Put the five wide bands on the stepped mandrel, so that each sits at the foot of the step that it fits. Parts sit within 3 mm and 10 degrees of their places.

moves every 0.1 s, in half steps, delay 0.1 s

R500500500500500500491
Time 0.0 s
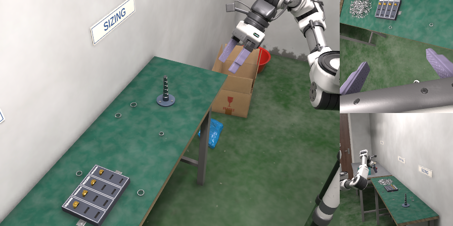C542 R535644461447579468491532594110e618639541

R495504504500502500500
R487512509502504501481
R474526519505508503500
R458542532507512504491
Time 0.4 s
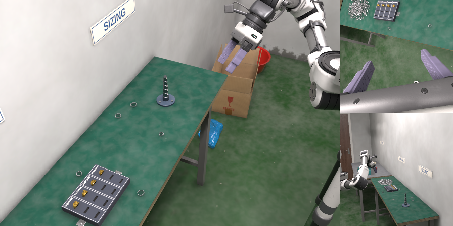C542 R532647463445578471493530595091e618639541

R443556544508518505500
R432566551510522506491
R427572555512524508500
R426572557513524509491
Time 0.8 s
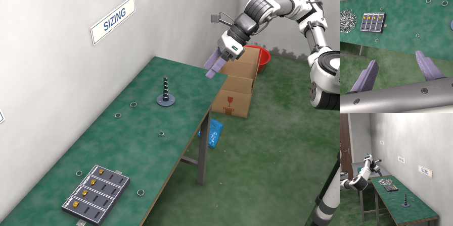C542 R519660474439578485506524597073e618640541

R427572558513524509500e476504501
R427572558512524508490e467504500
R426572557512524508500e458506499
R427570555513524509491
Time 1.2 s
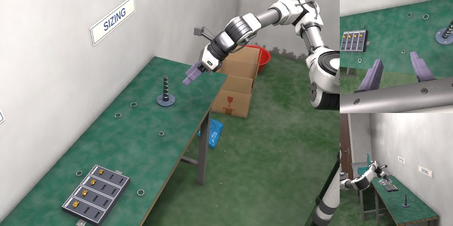C542 R504675486434575502521516596054e611641542

R427572555513524509500
R427572555512524508500
R427572555512524508500
R427570555512524508500
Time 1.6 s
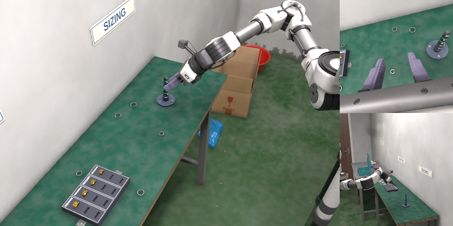C542 R488690497432570520536509593045e599645541

R428570556512524508500
R429570555512524508500
R428572554512524508500
R428570554512522508500e435544480
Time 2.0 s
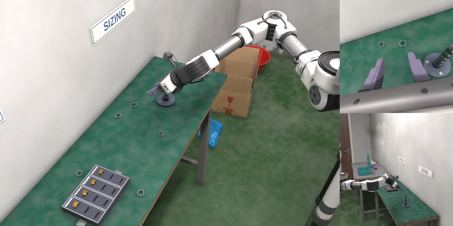C542 R473705509433565537551504586045e585655539

R432566551512522508500
R440558545512520508500
R454544535508516505500
R469528523505510503500
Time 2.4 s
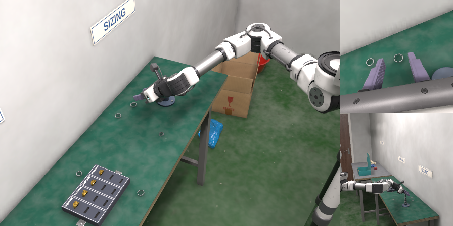C542 R461718518437559550562500578045e574664534

R484514511
R495506504502502501500
hold
hold
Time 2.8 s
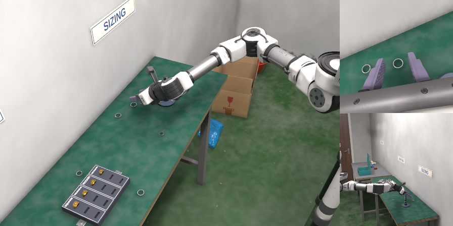C542 R459720520437557552564500577045e572666533

R499502502
R493510503
R490522505
R486536507
R484544511e489524491
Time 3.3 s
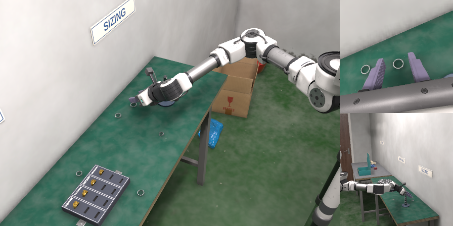C542 R457724521437557553564500577045e570668532

R485542509e491522492
R488534507e493518493
R494526506e492510495
R496512502500500500460e497504498
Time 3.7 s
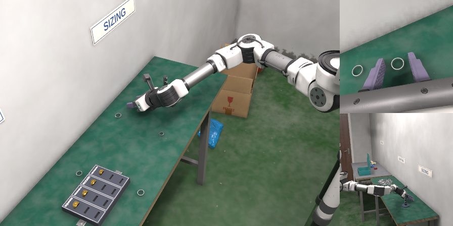C542 R454731522437558552564500577045e568672531

R497504501500500500460e498504499
R499500502499500502460e500502500
R499500502
R500500500500500500468
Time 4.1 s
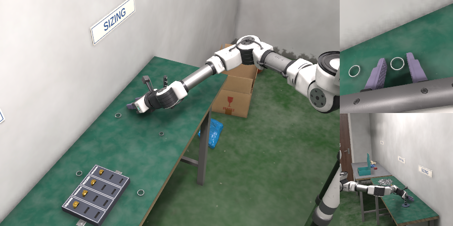C542 R454732523437557552564500577026e568672531

hold
R500500500
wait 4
R500488500
R502472497
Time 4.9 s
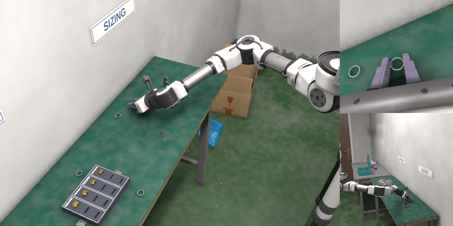C542 R454732523437557552564500577025e568672531

R508446488500496500500
R516424479500492500500
R535410479500488500500
R549404486500486500500
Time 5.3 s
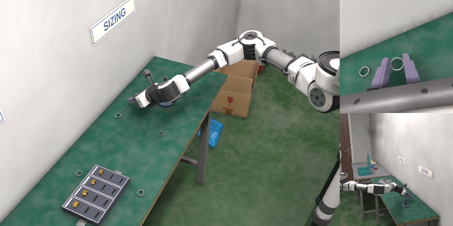C542 R458717519434557549560500580025e573664534

R563408502500486500500e574432533
R573416516500486500500e593430533
R582430528500486500500
R586448536500486500500
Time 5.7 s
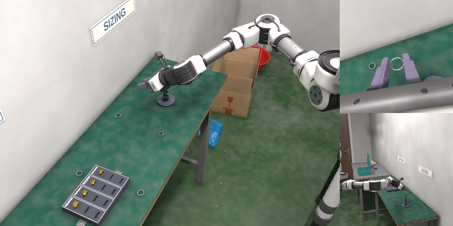C542 R470701521430557543552500585025e592651540

R580470539500488500500
R568492534500490500500e595484511
R548504526
R530508517
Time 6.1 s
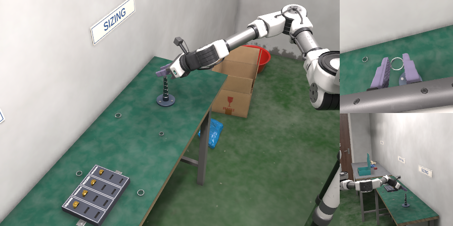C542 R486695528427557537545500589025e611647543

R513506509
hold
hold
R500500500
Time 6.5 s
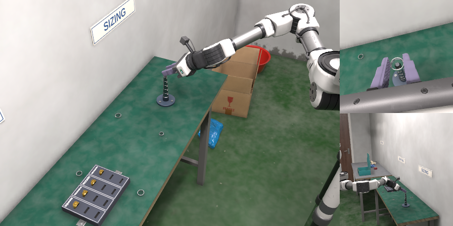C542 R489696529427557537545500589025e613648543

hold
R494508501
R489518502500498500500
R490536501
R496550500
R500562500e495540504
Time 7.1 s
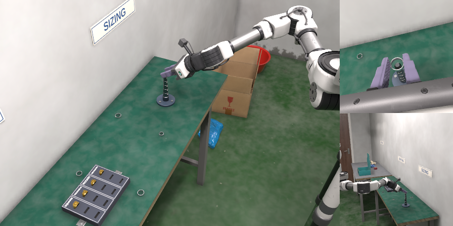C542 R487701529426557537544500590025e612653544

R502568501
R500564500
R500556500
R500544500
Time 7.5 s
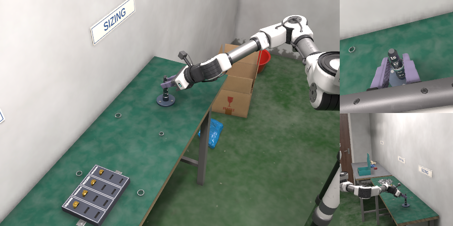C542 R487715529426557536544500590025e611663544

R502534501e494516498
R500528500e494512498
R502526501
R500522500
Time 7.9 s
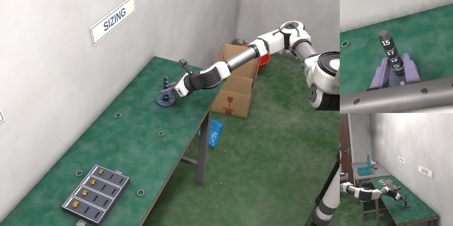C542 R487722529426557537545500590025e610667544

R500516500501500498515
R500508500
hold
hold
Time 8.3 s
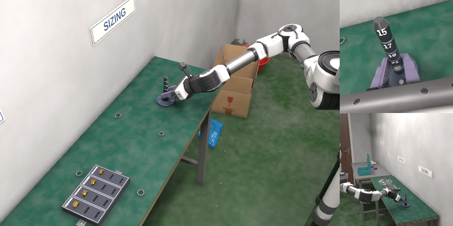C542 R487724529426557537544499590025e610668544

hold
hold
hold
hold
R513496494
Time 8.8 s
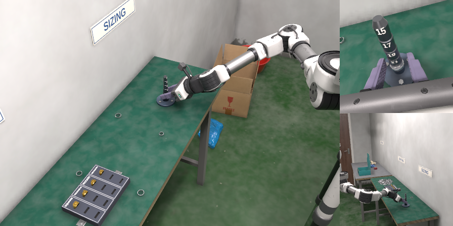C542 R487725529427557537544499590040e610668544

R526492486
R530488467
R525488450e500498500
R506490435e477504499
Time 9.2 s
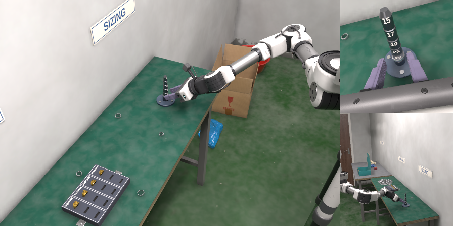C542 R493722523426557537544499590040e613668544

R480492430500498500500e447510494
R445496434e417512489
R418502443499498502500e396510481
R399504457499496502500e396514474
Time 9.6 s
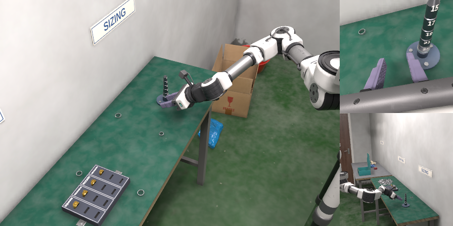C542 R483721509426557536543500590040e597670542

R390508472500496500500e403516469
R385508483500496500500e408512465
R386510489e415508462
R394510492499496502500e422508459
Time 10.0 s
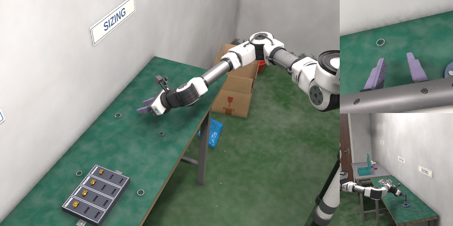C542 R459724505425557534541500591040e576673535

R403506495e430504460
R427504499
R453502499
R478500500
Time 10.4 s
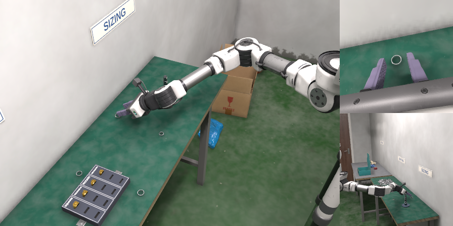C542 R443725504424557533540500592040e565674528

hold
hold
hold
hold
R495510504
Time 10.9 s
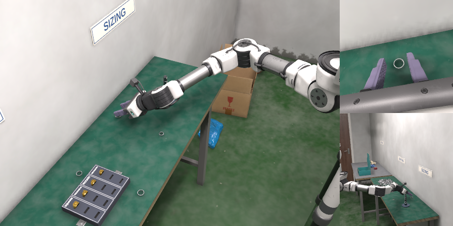C542 R442725504424556533540500592040e564674528

R491522506
R490530505
R490528505
R492522502
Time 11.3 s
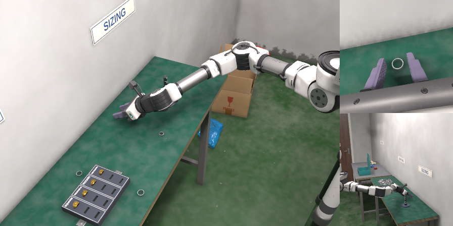C542 R440730506424556533540500592040e563677526

R497514501500500500460
R497506501
hold
hold
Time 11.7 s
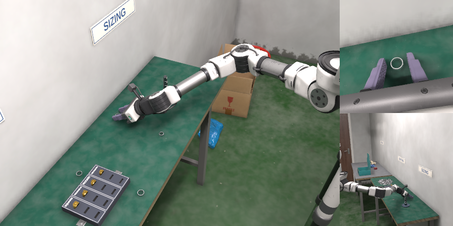C542 R439732506424556533540500592031e563678526

hold
hold
R500488500
R503474502
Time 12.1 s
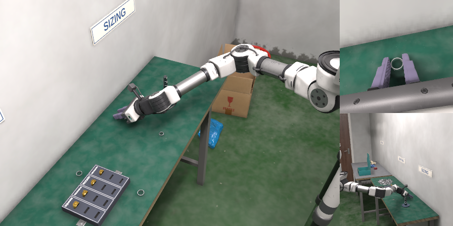C542 R439731506424556533540500592024e563678526

R516450508e515466517
R532434513e528452527
R551422521500502500500e546448536
R565422528e561452542
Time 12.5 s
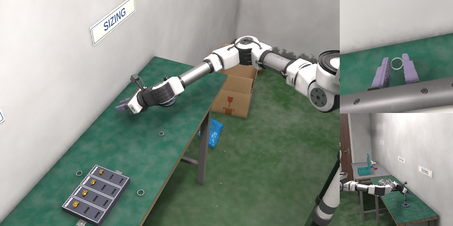C542 R446719508424556533540500592024e569670531

R576426534500504500500
R583434537501504498500
R586438541e583450534
R589446543500504500500e589458531
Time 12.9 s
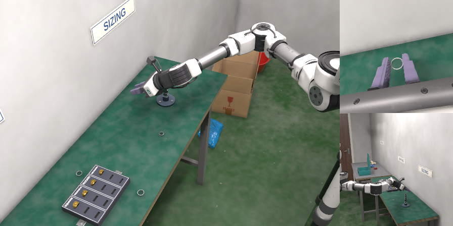C542 R463704516425556535542500591024e585660539

R591456547e595468525
R590466548500502500500e603472521
R580484546500502500500e593482514
R565496539
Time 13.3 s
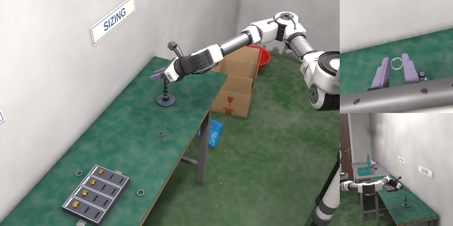C542 R482697525426556537544500590024e606654543

R547504527
R527508517
R511506509
R503502502
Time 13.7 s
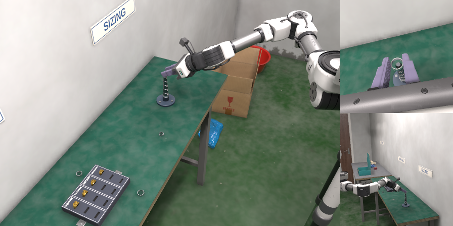C542 R488697529426556537544500590024e614655544

hold
hold
R494508501
R492520502
R493540503
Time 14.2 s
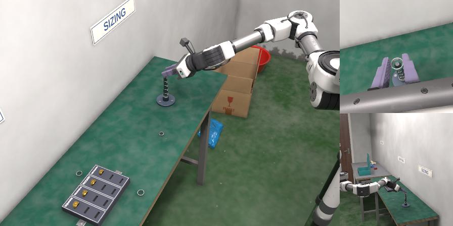C542 R488699529426556537544500590024e613656544

R497554501e494534501
R500560500e493536500
R500556500501500498500
R500544500
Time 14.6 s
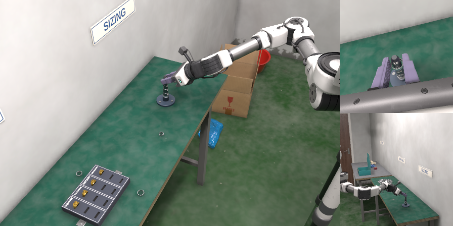C542 R487709530426556537544500590024e612664544

R501536498
R502528501
R502526501
R502522501
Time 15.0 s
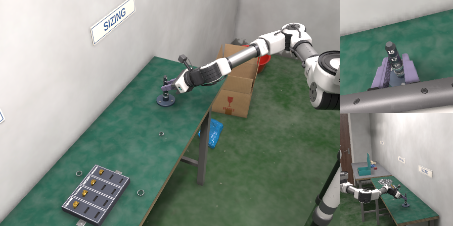C542 R487717529426556537544499590024e612669544

R502516501500502500515
hold
hold
hold
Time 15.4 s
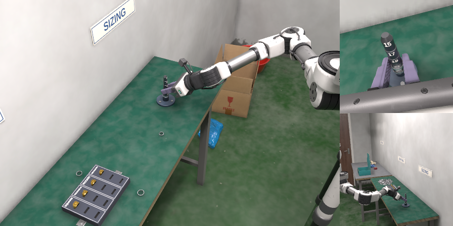C542 R487719529426556537545500589024e612671544

hold
hold
R498500499
hold
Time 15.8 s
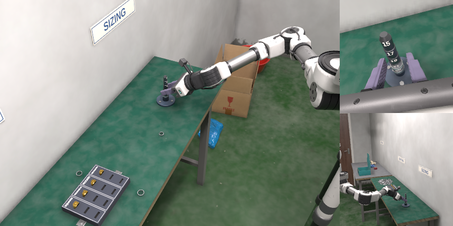C542 R487720529426556537545499589039e612671544

hold
hold
R510496495e506490502
R523494486
R534490469500498500500
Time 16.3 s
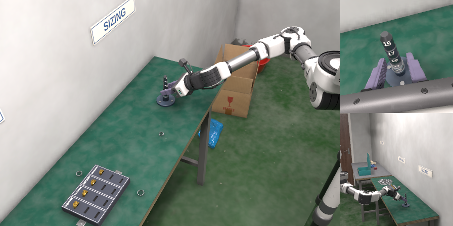C542 R489719529426556537545499589039e613670544

R535488449500496500500
R526492422499494497500e493500500
R514498397499490497500e463500498
R498504385499488497500e441510496
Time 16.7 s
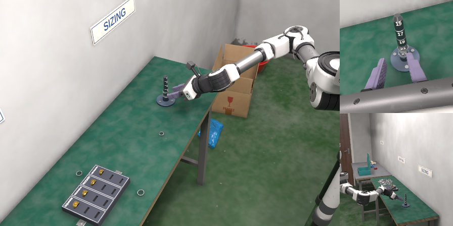C542 R495717515425557535542499591039e612670544

R486506382499486497500e424516492
R476506382499484497500e412514486
R472508385499484497500e405518477
R470508384499484497500e404518472
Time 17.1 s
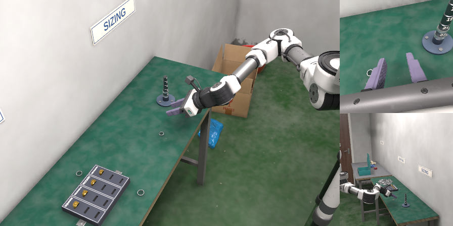C542 R492718491423558526532499595039e594673541

R470510384498484496500e402518464
R467512384498484496500e404516460
R467510384499482497500e405514451
R467510384499482497500e410512447
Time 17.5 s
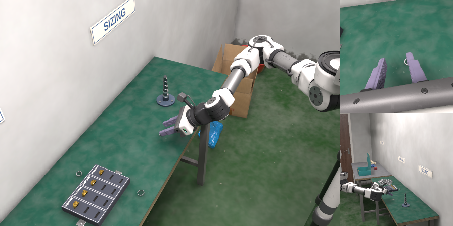C542 R484721463422561516519499598039e573677533

R469508385499482497500e415512443
R469508385498484496500e418512438
R469510385498484496500e423512432
R469510385498486499500e426510427
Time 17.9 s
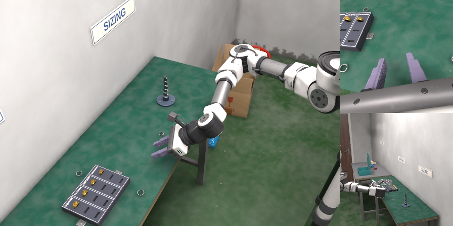C542 R478722442422563507508499600039e555679520

R470508388498486499500
R473508397498488499500
R476506411499490497500
R484506435
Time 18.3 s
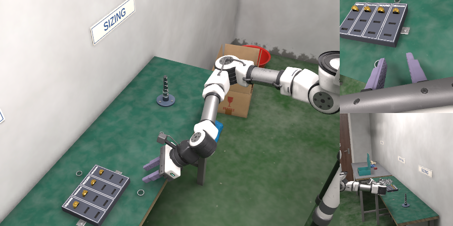C542 R472725420423564499499500600039e543681504

R490502460500496500500
R496500483
R498500496
hold
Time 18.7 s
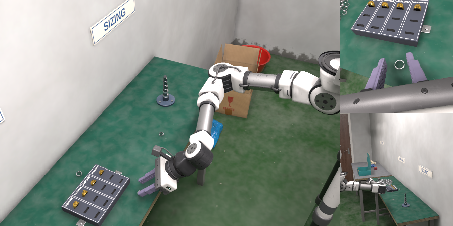C542 R469725412423564497497500600039e540682500

hold
R499510502
R498520503
R492528505e501506498
R492528502
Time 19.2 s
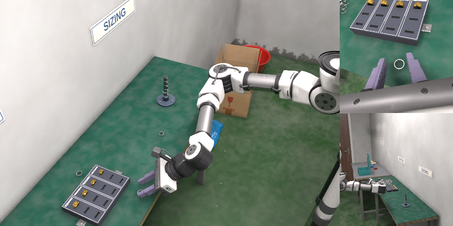C542 R469728413423564498497500600039e540683500

R496522500
R499514502500500500461
R499506502
R497502501
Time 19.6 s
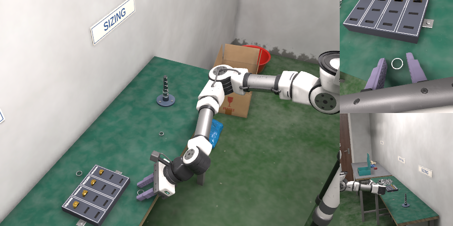C542 R468732413423564498497500600039e541685500

hold
hold
hold
hold
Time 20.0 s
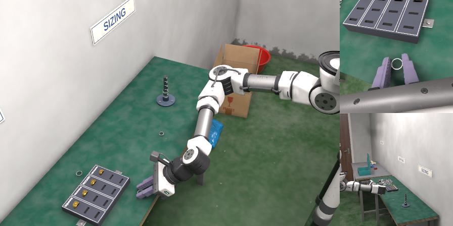C542 R468732413423564497497500600022e541685500

hold
hold
R501484503
R502466508500502500500
R505444529500504500500
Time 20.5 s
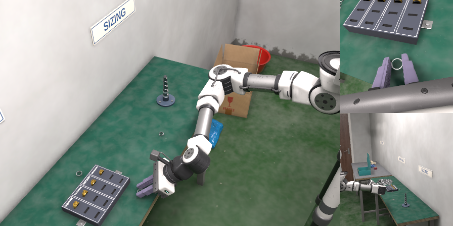C542 R468728414423564498497500600022e541683501

R509436556500506500500
R514436582500508500500
R517448599500510500500e549468572
R518458609500512500500e559468575
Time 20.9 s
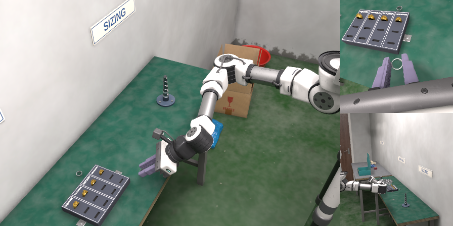C542 R471716430423564502503500600022e548677513

R519466612500512500500e567476574
R520468613500512500500e571480567
R520472613501514498500e573478563
R519472614501514498500e578480560
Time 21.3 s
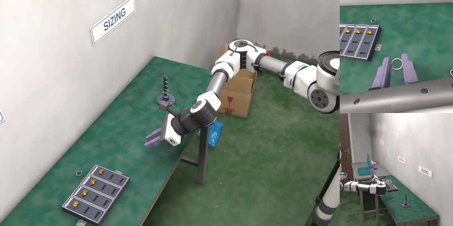C542 R475709453424564509512500599022e563672527

R519474614500514500500e583482556
R521474616500514500500
R522474614502514501500
R522474614500514500500
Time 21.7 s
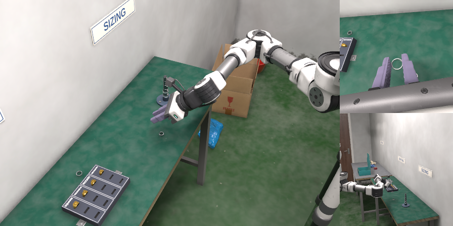C542 R480703477425564517522500598022e581668538

R521476616500514500500
R521476616500514500500e580482523
R521478616501512498500e581480521
R518482616500512500500e577486516
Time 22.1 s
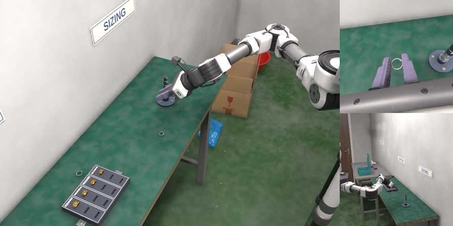C542 R485698505427564525532500595022e599665543

R518488613500510500500e567492510
R513490603502510501500
R509500589502508501500
R505504567
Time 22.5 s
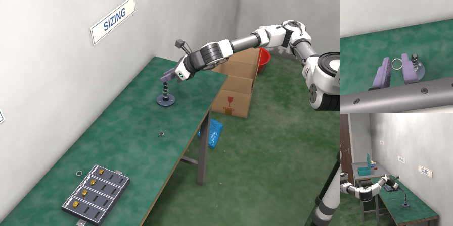C542 R488697524429564529537499593022e611665544

R501508543500502500500
R500504519
hold
R500500500
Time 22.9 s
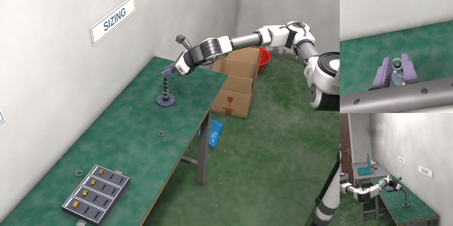C542 R488697529429564530538499592022e614665544

hold
R500502500
R497512501
R493526500
R493540500
R497548501
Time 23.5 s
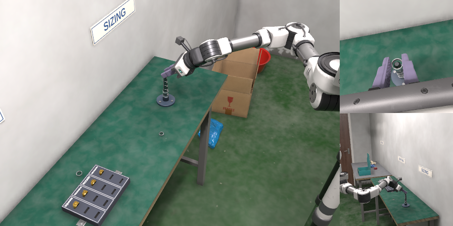C542 R487701529429564530538499592022e613669544

R500546500
R502538501
R502530501
R500526500
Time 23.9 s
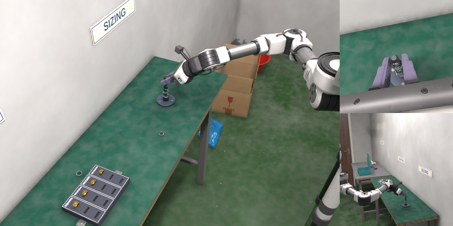C542 R487710529429563530538500593022e613674544

R500524500
R500520500501500498515
Re496498500
hold
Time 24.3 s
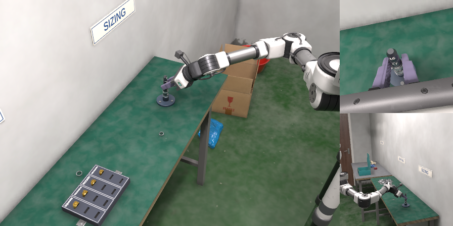C542 R487714529429564530538499592022e613676543

hold
hold
R500500500
hold
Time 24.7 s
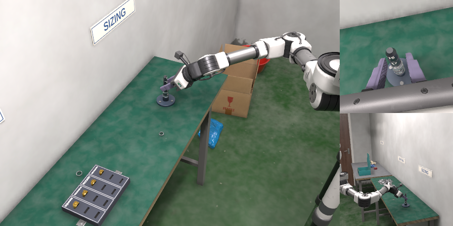C542 R487715530429564530538499592037e613676544

hold
R512500496
R523500486
R531502470
R529504454498500499500
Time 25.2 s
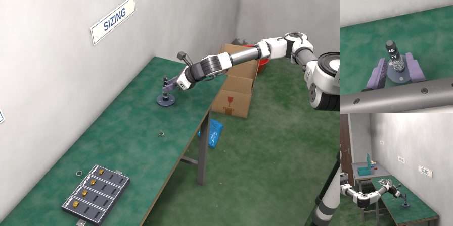C542 R491715526429564530538499592037e616677543

R514504430498498499500e484502499
R491504414499496497500
R463504403499496494500
R441506403497496493500
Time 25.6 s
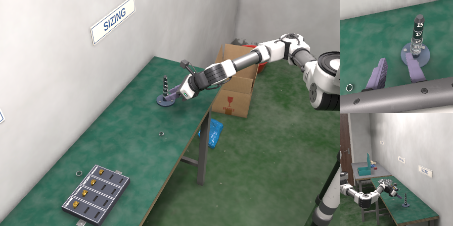C542 R490715510430566528536499593037e606678543

R429506407499494494500e380500476
R423506413499494494500e381498467
R418506417497494493500e385496460
R415506417497494493500e391494454
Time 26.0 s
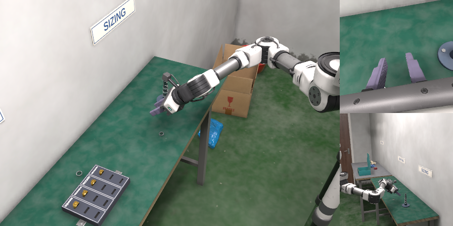C542 R473717491432569524532499595037e581678536

R414504419499492494500
R414504419499492494500
R415504422497492493500
R415506422496492495500
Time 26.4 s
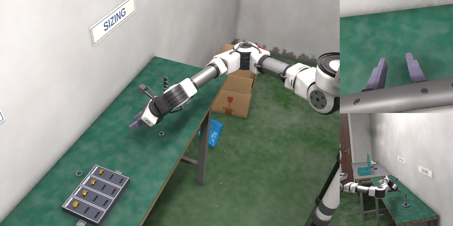C542 R455718474435573519527499596037e560677524

R415506422498492496500
R415506422499494494500
R415506422499494494500
R416508420498494496500
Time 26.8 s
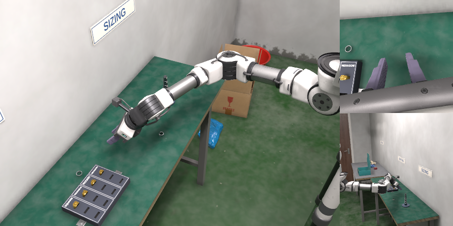C542 R437720458437576515523499597037e543676506

R419510419498494496500
R421512419498494496500
R431516423498494496500
R443518430
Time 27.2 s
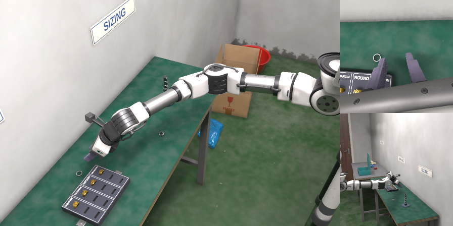C542 R420723440440579511518500598037e531675484

R461516449500498500500
R476512471500498500500
R488504490
hold
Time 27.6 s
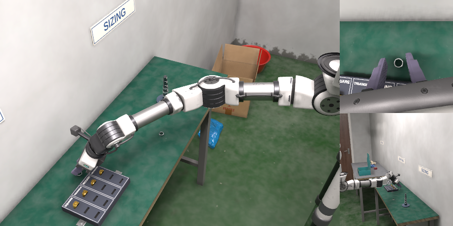C542 R414725433440580510517500598037e527675472

hold
hold
R499512502
R498522503
R496530502
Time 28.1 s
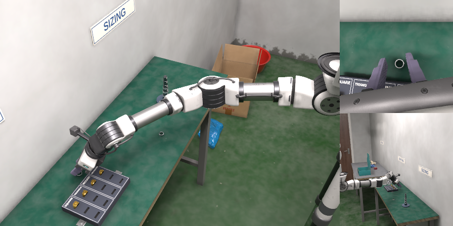C542 R414728433440579510517500599037e527676472

R496528502
R499522502
R500514500500500500463
hold
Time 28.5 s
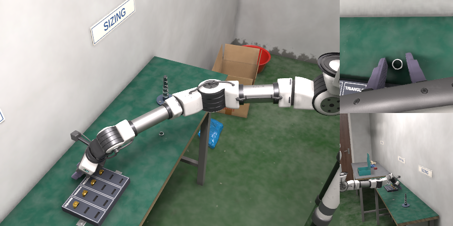C542 R413732433440579510517500599037e528679471

R497502501
hold
hold
hold
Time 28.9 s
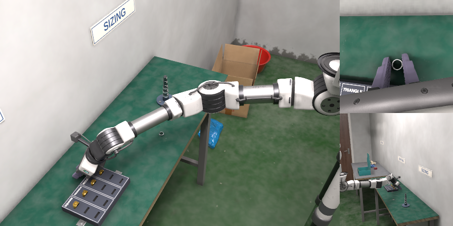C542 R413733433440579510517500599020e527679470

R502488501
R504472505
R514454519500502500500
R529442533
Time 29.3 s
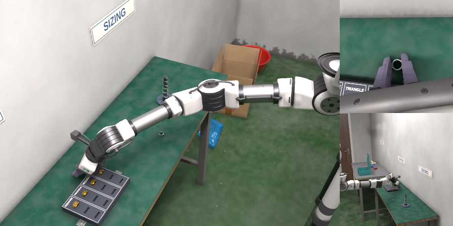C542 R414729434440579511517500598020e528676474

R544442557500504500500
R555450573
R562462585500506500500
R566468590501506498500
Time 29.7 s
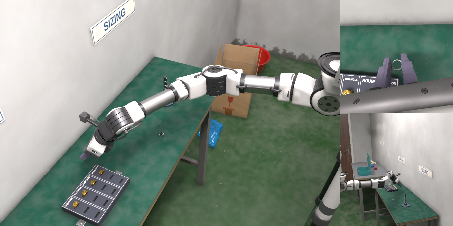C542 R424717447440579512520500598020e535673494

R565474591499506497500
R564478593499506497500
R563480595500506500500
R563480595500506500500
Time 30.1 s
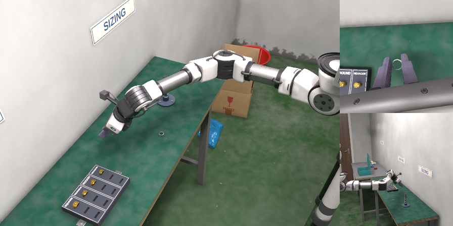C542 R438711466441579515524500597020e547672513

R563478595498508499500
R560476595499508497500
R560476595501508498500
R561476594500506500500
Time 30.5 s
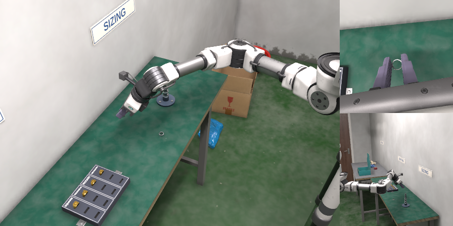C542 R451706486442579518529500596020e562670526

R562474592500506500500
R562472592500506500500
R566474590501506498500
R568476591501506498500e587488539
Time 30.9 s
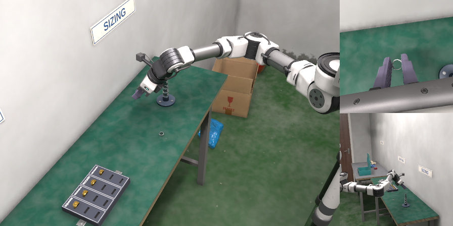C542 R465701505442579520533500594020e579669537

R570480587498506499500e584488532
R569486582498506499500e584496528
R564496571
R554500556500502500500
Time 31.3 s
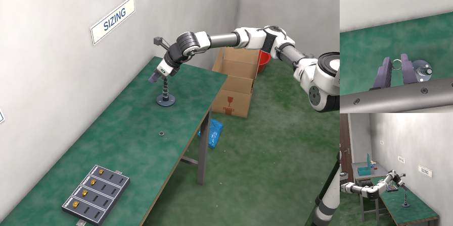C542 R480697523443579522537500593020e597668542

R538504536500502500500
R524506522
hold
hold
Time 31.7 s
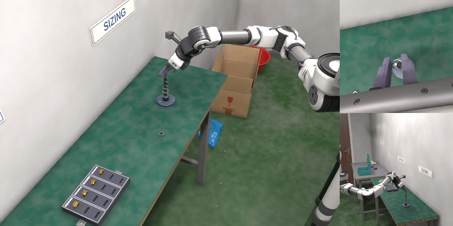C542 R487698530444579523538500592020e604670544

R500500500
hold
hold
R498506499
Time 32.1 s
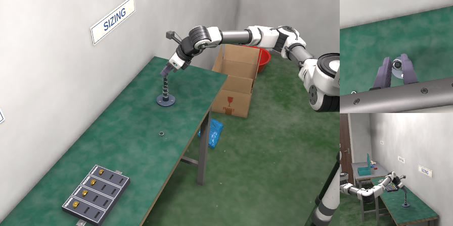C542 R487698530444579523538500592020e604670544

R498516499
R498526499
R499534502
R499532502
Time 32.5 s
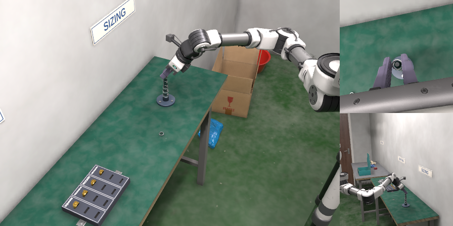C542 R487703530444579523538500592020e604672543

R500528500
R501524498
R500524500
R500520500
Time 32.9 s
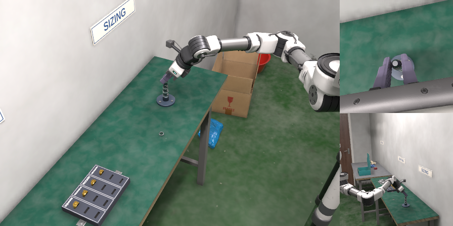C542 R487708530444579523538500592020e605675543

R500514500500500500515
hold
R500502500
hold
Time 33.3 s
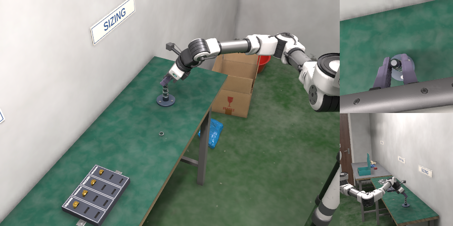C542 R487710530443579523538500592025e605676543

hold
hold
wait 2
R512500496
R524500489
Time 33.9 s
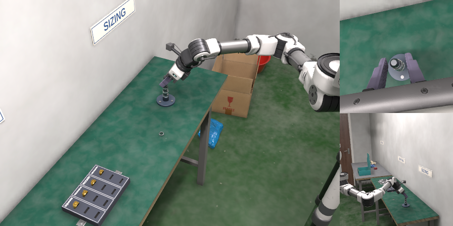C542 R487710529444579523538500592035e606676543

R534504477502500501500
R536508459501498503500
R530518434501492506500
R520526413504488509500
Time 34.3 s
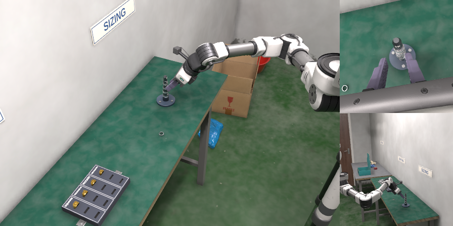C542 R494712521441578522536501593035e611679543

R501532398504484512500
R485534393503482514500
R475536391505480515500
R469536392505480515500
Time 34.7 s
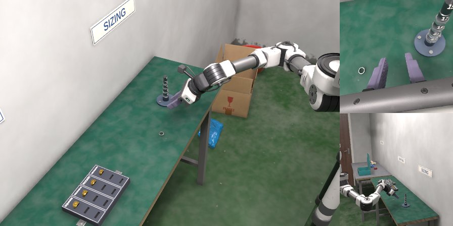C542 R492719499431571517524500597035e606688541

R468532401503484514500
R472528418502488511500
R480518442502492508500
R488512464
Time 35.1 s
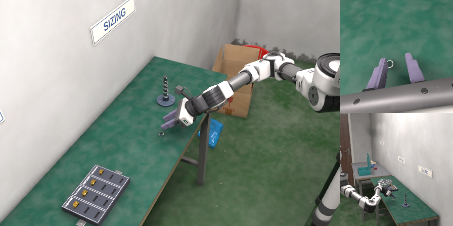C542 R486724480424564511514500599035e596696537

R495506482500498500500
R499502494500498500500
hold
hold
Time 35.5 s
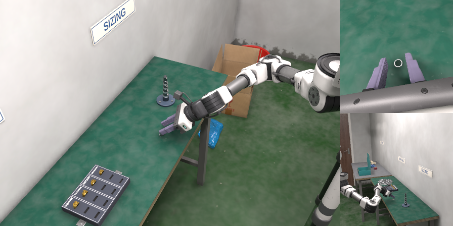C542 R486725479424564510514500599035e594697536

R494510501
R492520502e498500496
R490526501e499504494
R493524500
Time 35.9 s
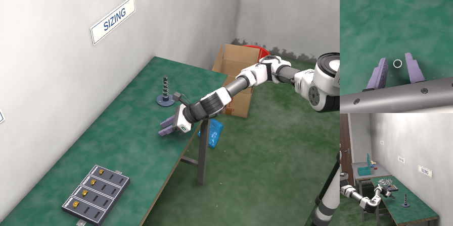C542 R484728479424564510514500599035e594697535

R494520501
R497512501500500500465
R498506499
hold
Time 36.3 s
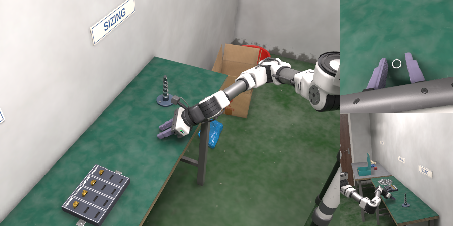C542 R483731479424564510514500599034e594699534

R499500502
hold
hold
hold
R499482502
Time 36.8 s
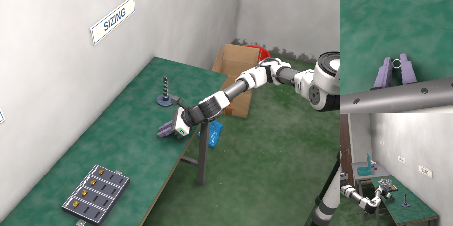C542 R483731479424564510514500599018e594699534

R500462507500502500500
R504440524500506500500
R506424542500508500500
R507418566500512500500e520446525
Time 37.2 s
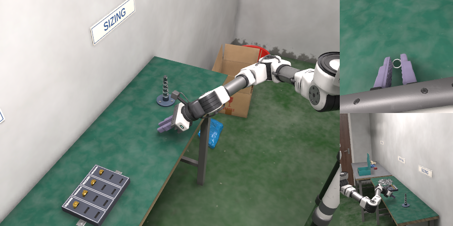C542 R484722483424564513516500599018e595693537

R511422583500514500500
R512428593500516500500
R511432597500516500500
R510440604501516498500
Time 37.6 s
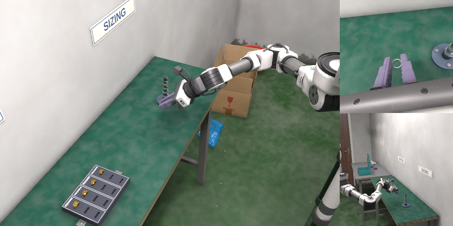C542 R486706500426564520526500597018e602683541

R509450605501516498500
R507468600500514500500
R505484589500510500500
R501496565502506501500
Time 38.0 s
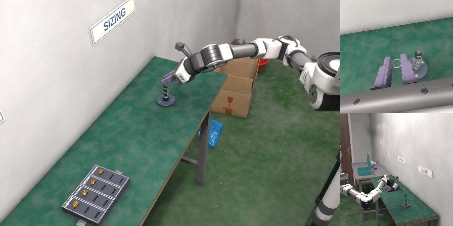C542 R488697522429565528536499593018e610679543

R499502542502504501500
R500504522
hold
hold
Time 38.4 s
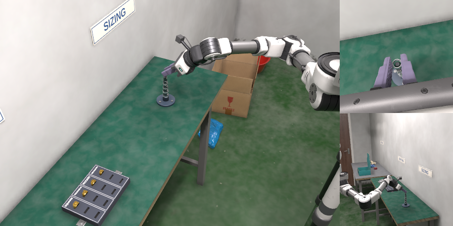C542 R488697530429564530538499592018e612679543

hold
R496506500
R493512500
R496518500
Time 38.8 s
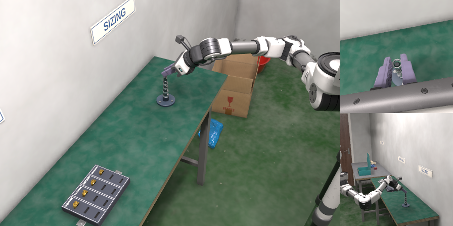C542 R487698530429564530538499592018e611680543

R500520500
R500522500e501504498
R501522503
R501518503
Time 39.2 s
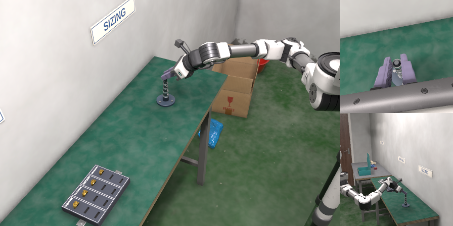C542 R487703529429564530538499592018e612682542

R502512501500500500515
hold
hold
R501502503
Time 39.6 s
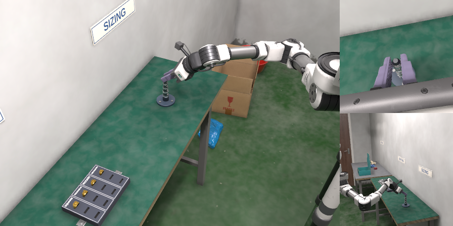C542 R487704530429564530538499592026e612683542

R500502500
hold
hold
hold
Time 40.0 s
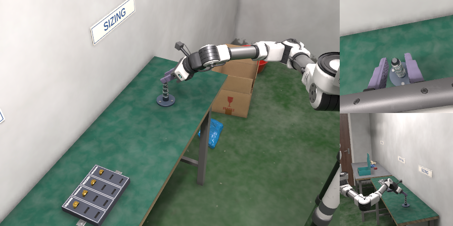C542 R487705530429564530538499592033e612683542

R510498495
R525496490
R548488481
R567478474
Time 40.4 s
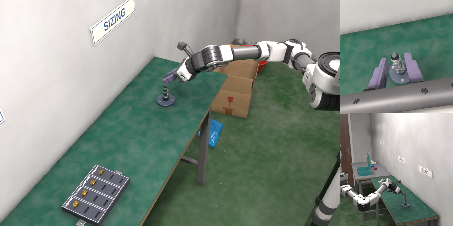C542 R493703527429564530538499592033e616683542

R574466469
R568458472
R549464479
R529476488
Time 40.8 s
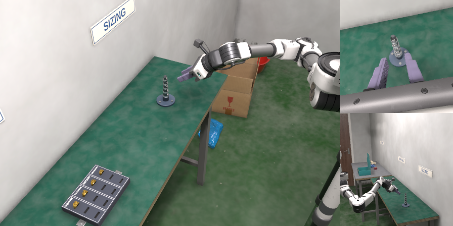C542 R506696522429564530538499592033e626681542

R513490494
R504496498
hold
hold
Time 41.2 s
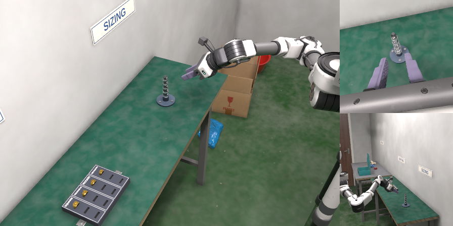C542 R508694521429564530538499592033e628680542

hold
hold
hold
hold
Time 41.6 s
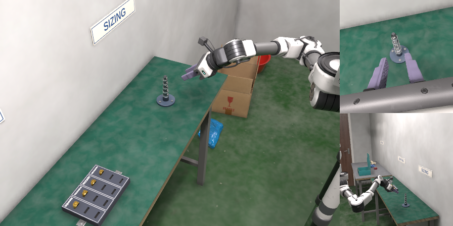C542 R508695521429564530538499592033e627680542

hold
hold
hold
hold
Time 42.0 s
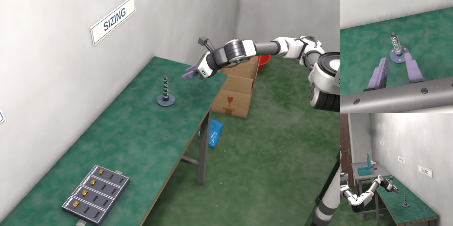C542 R508695521429564530538499592033e627680542

done
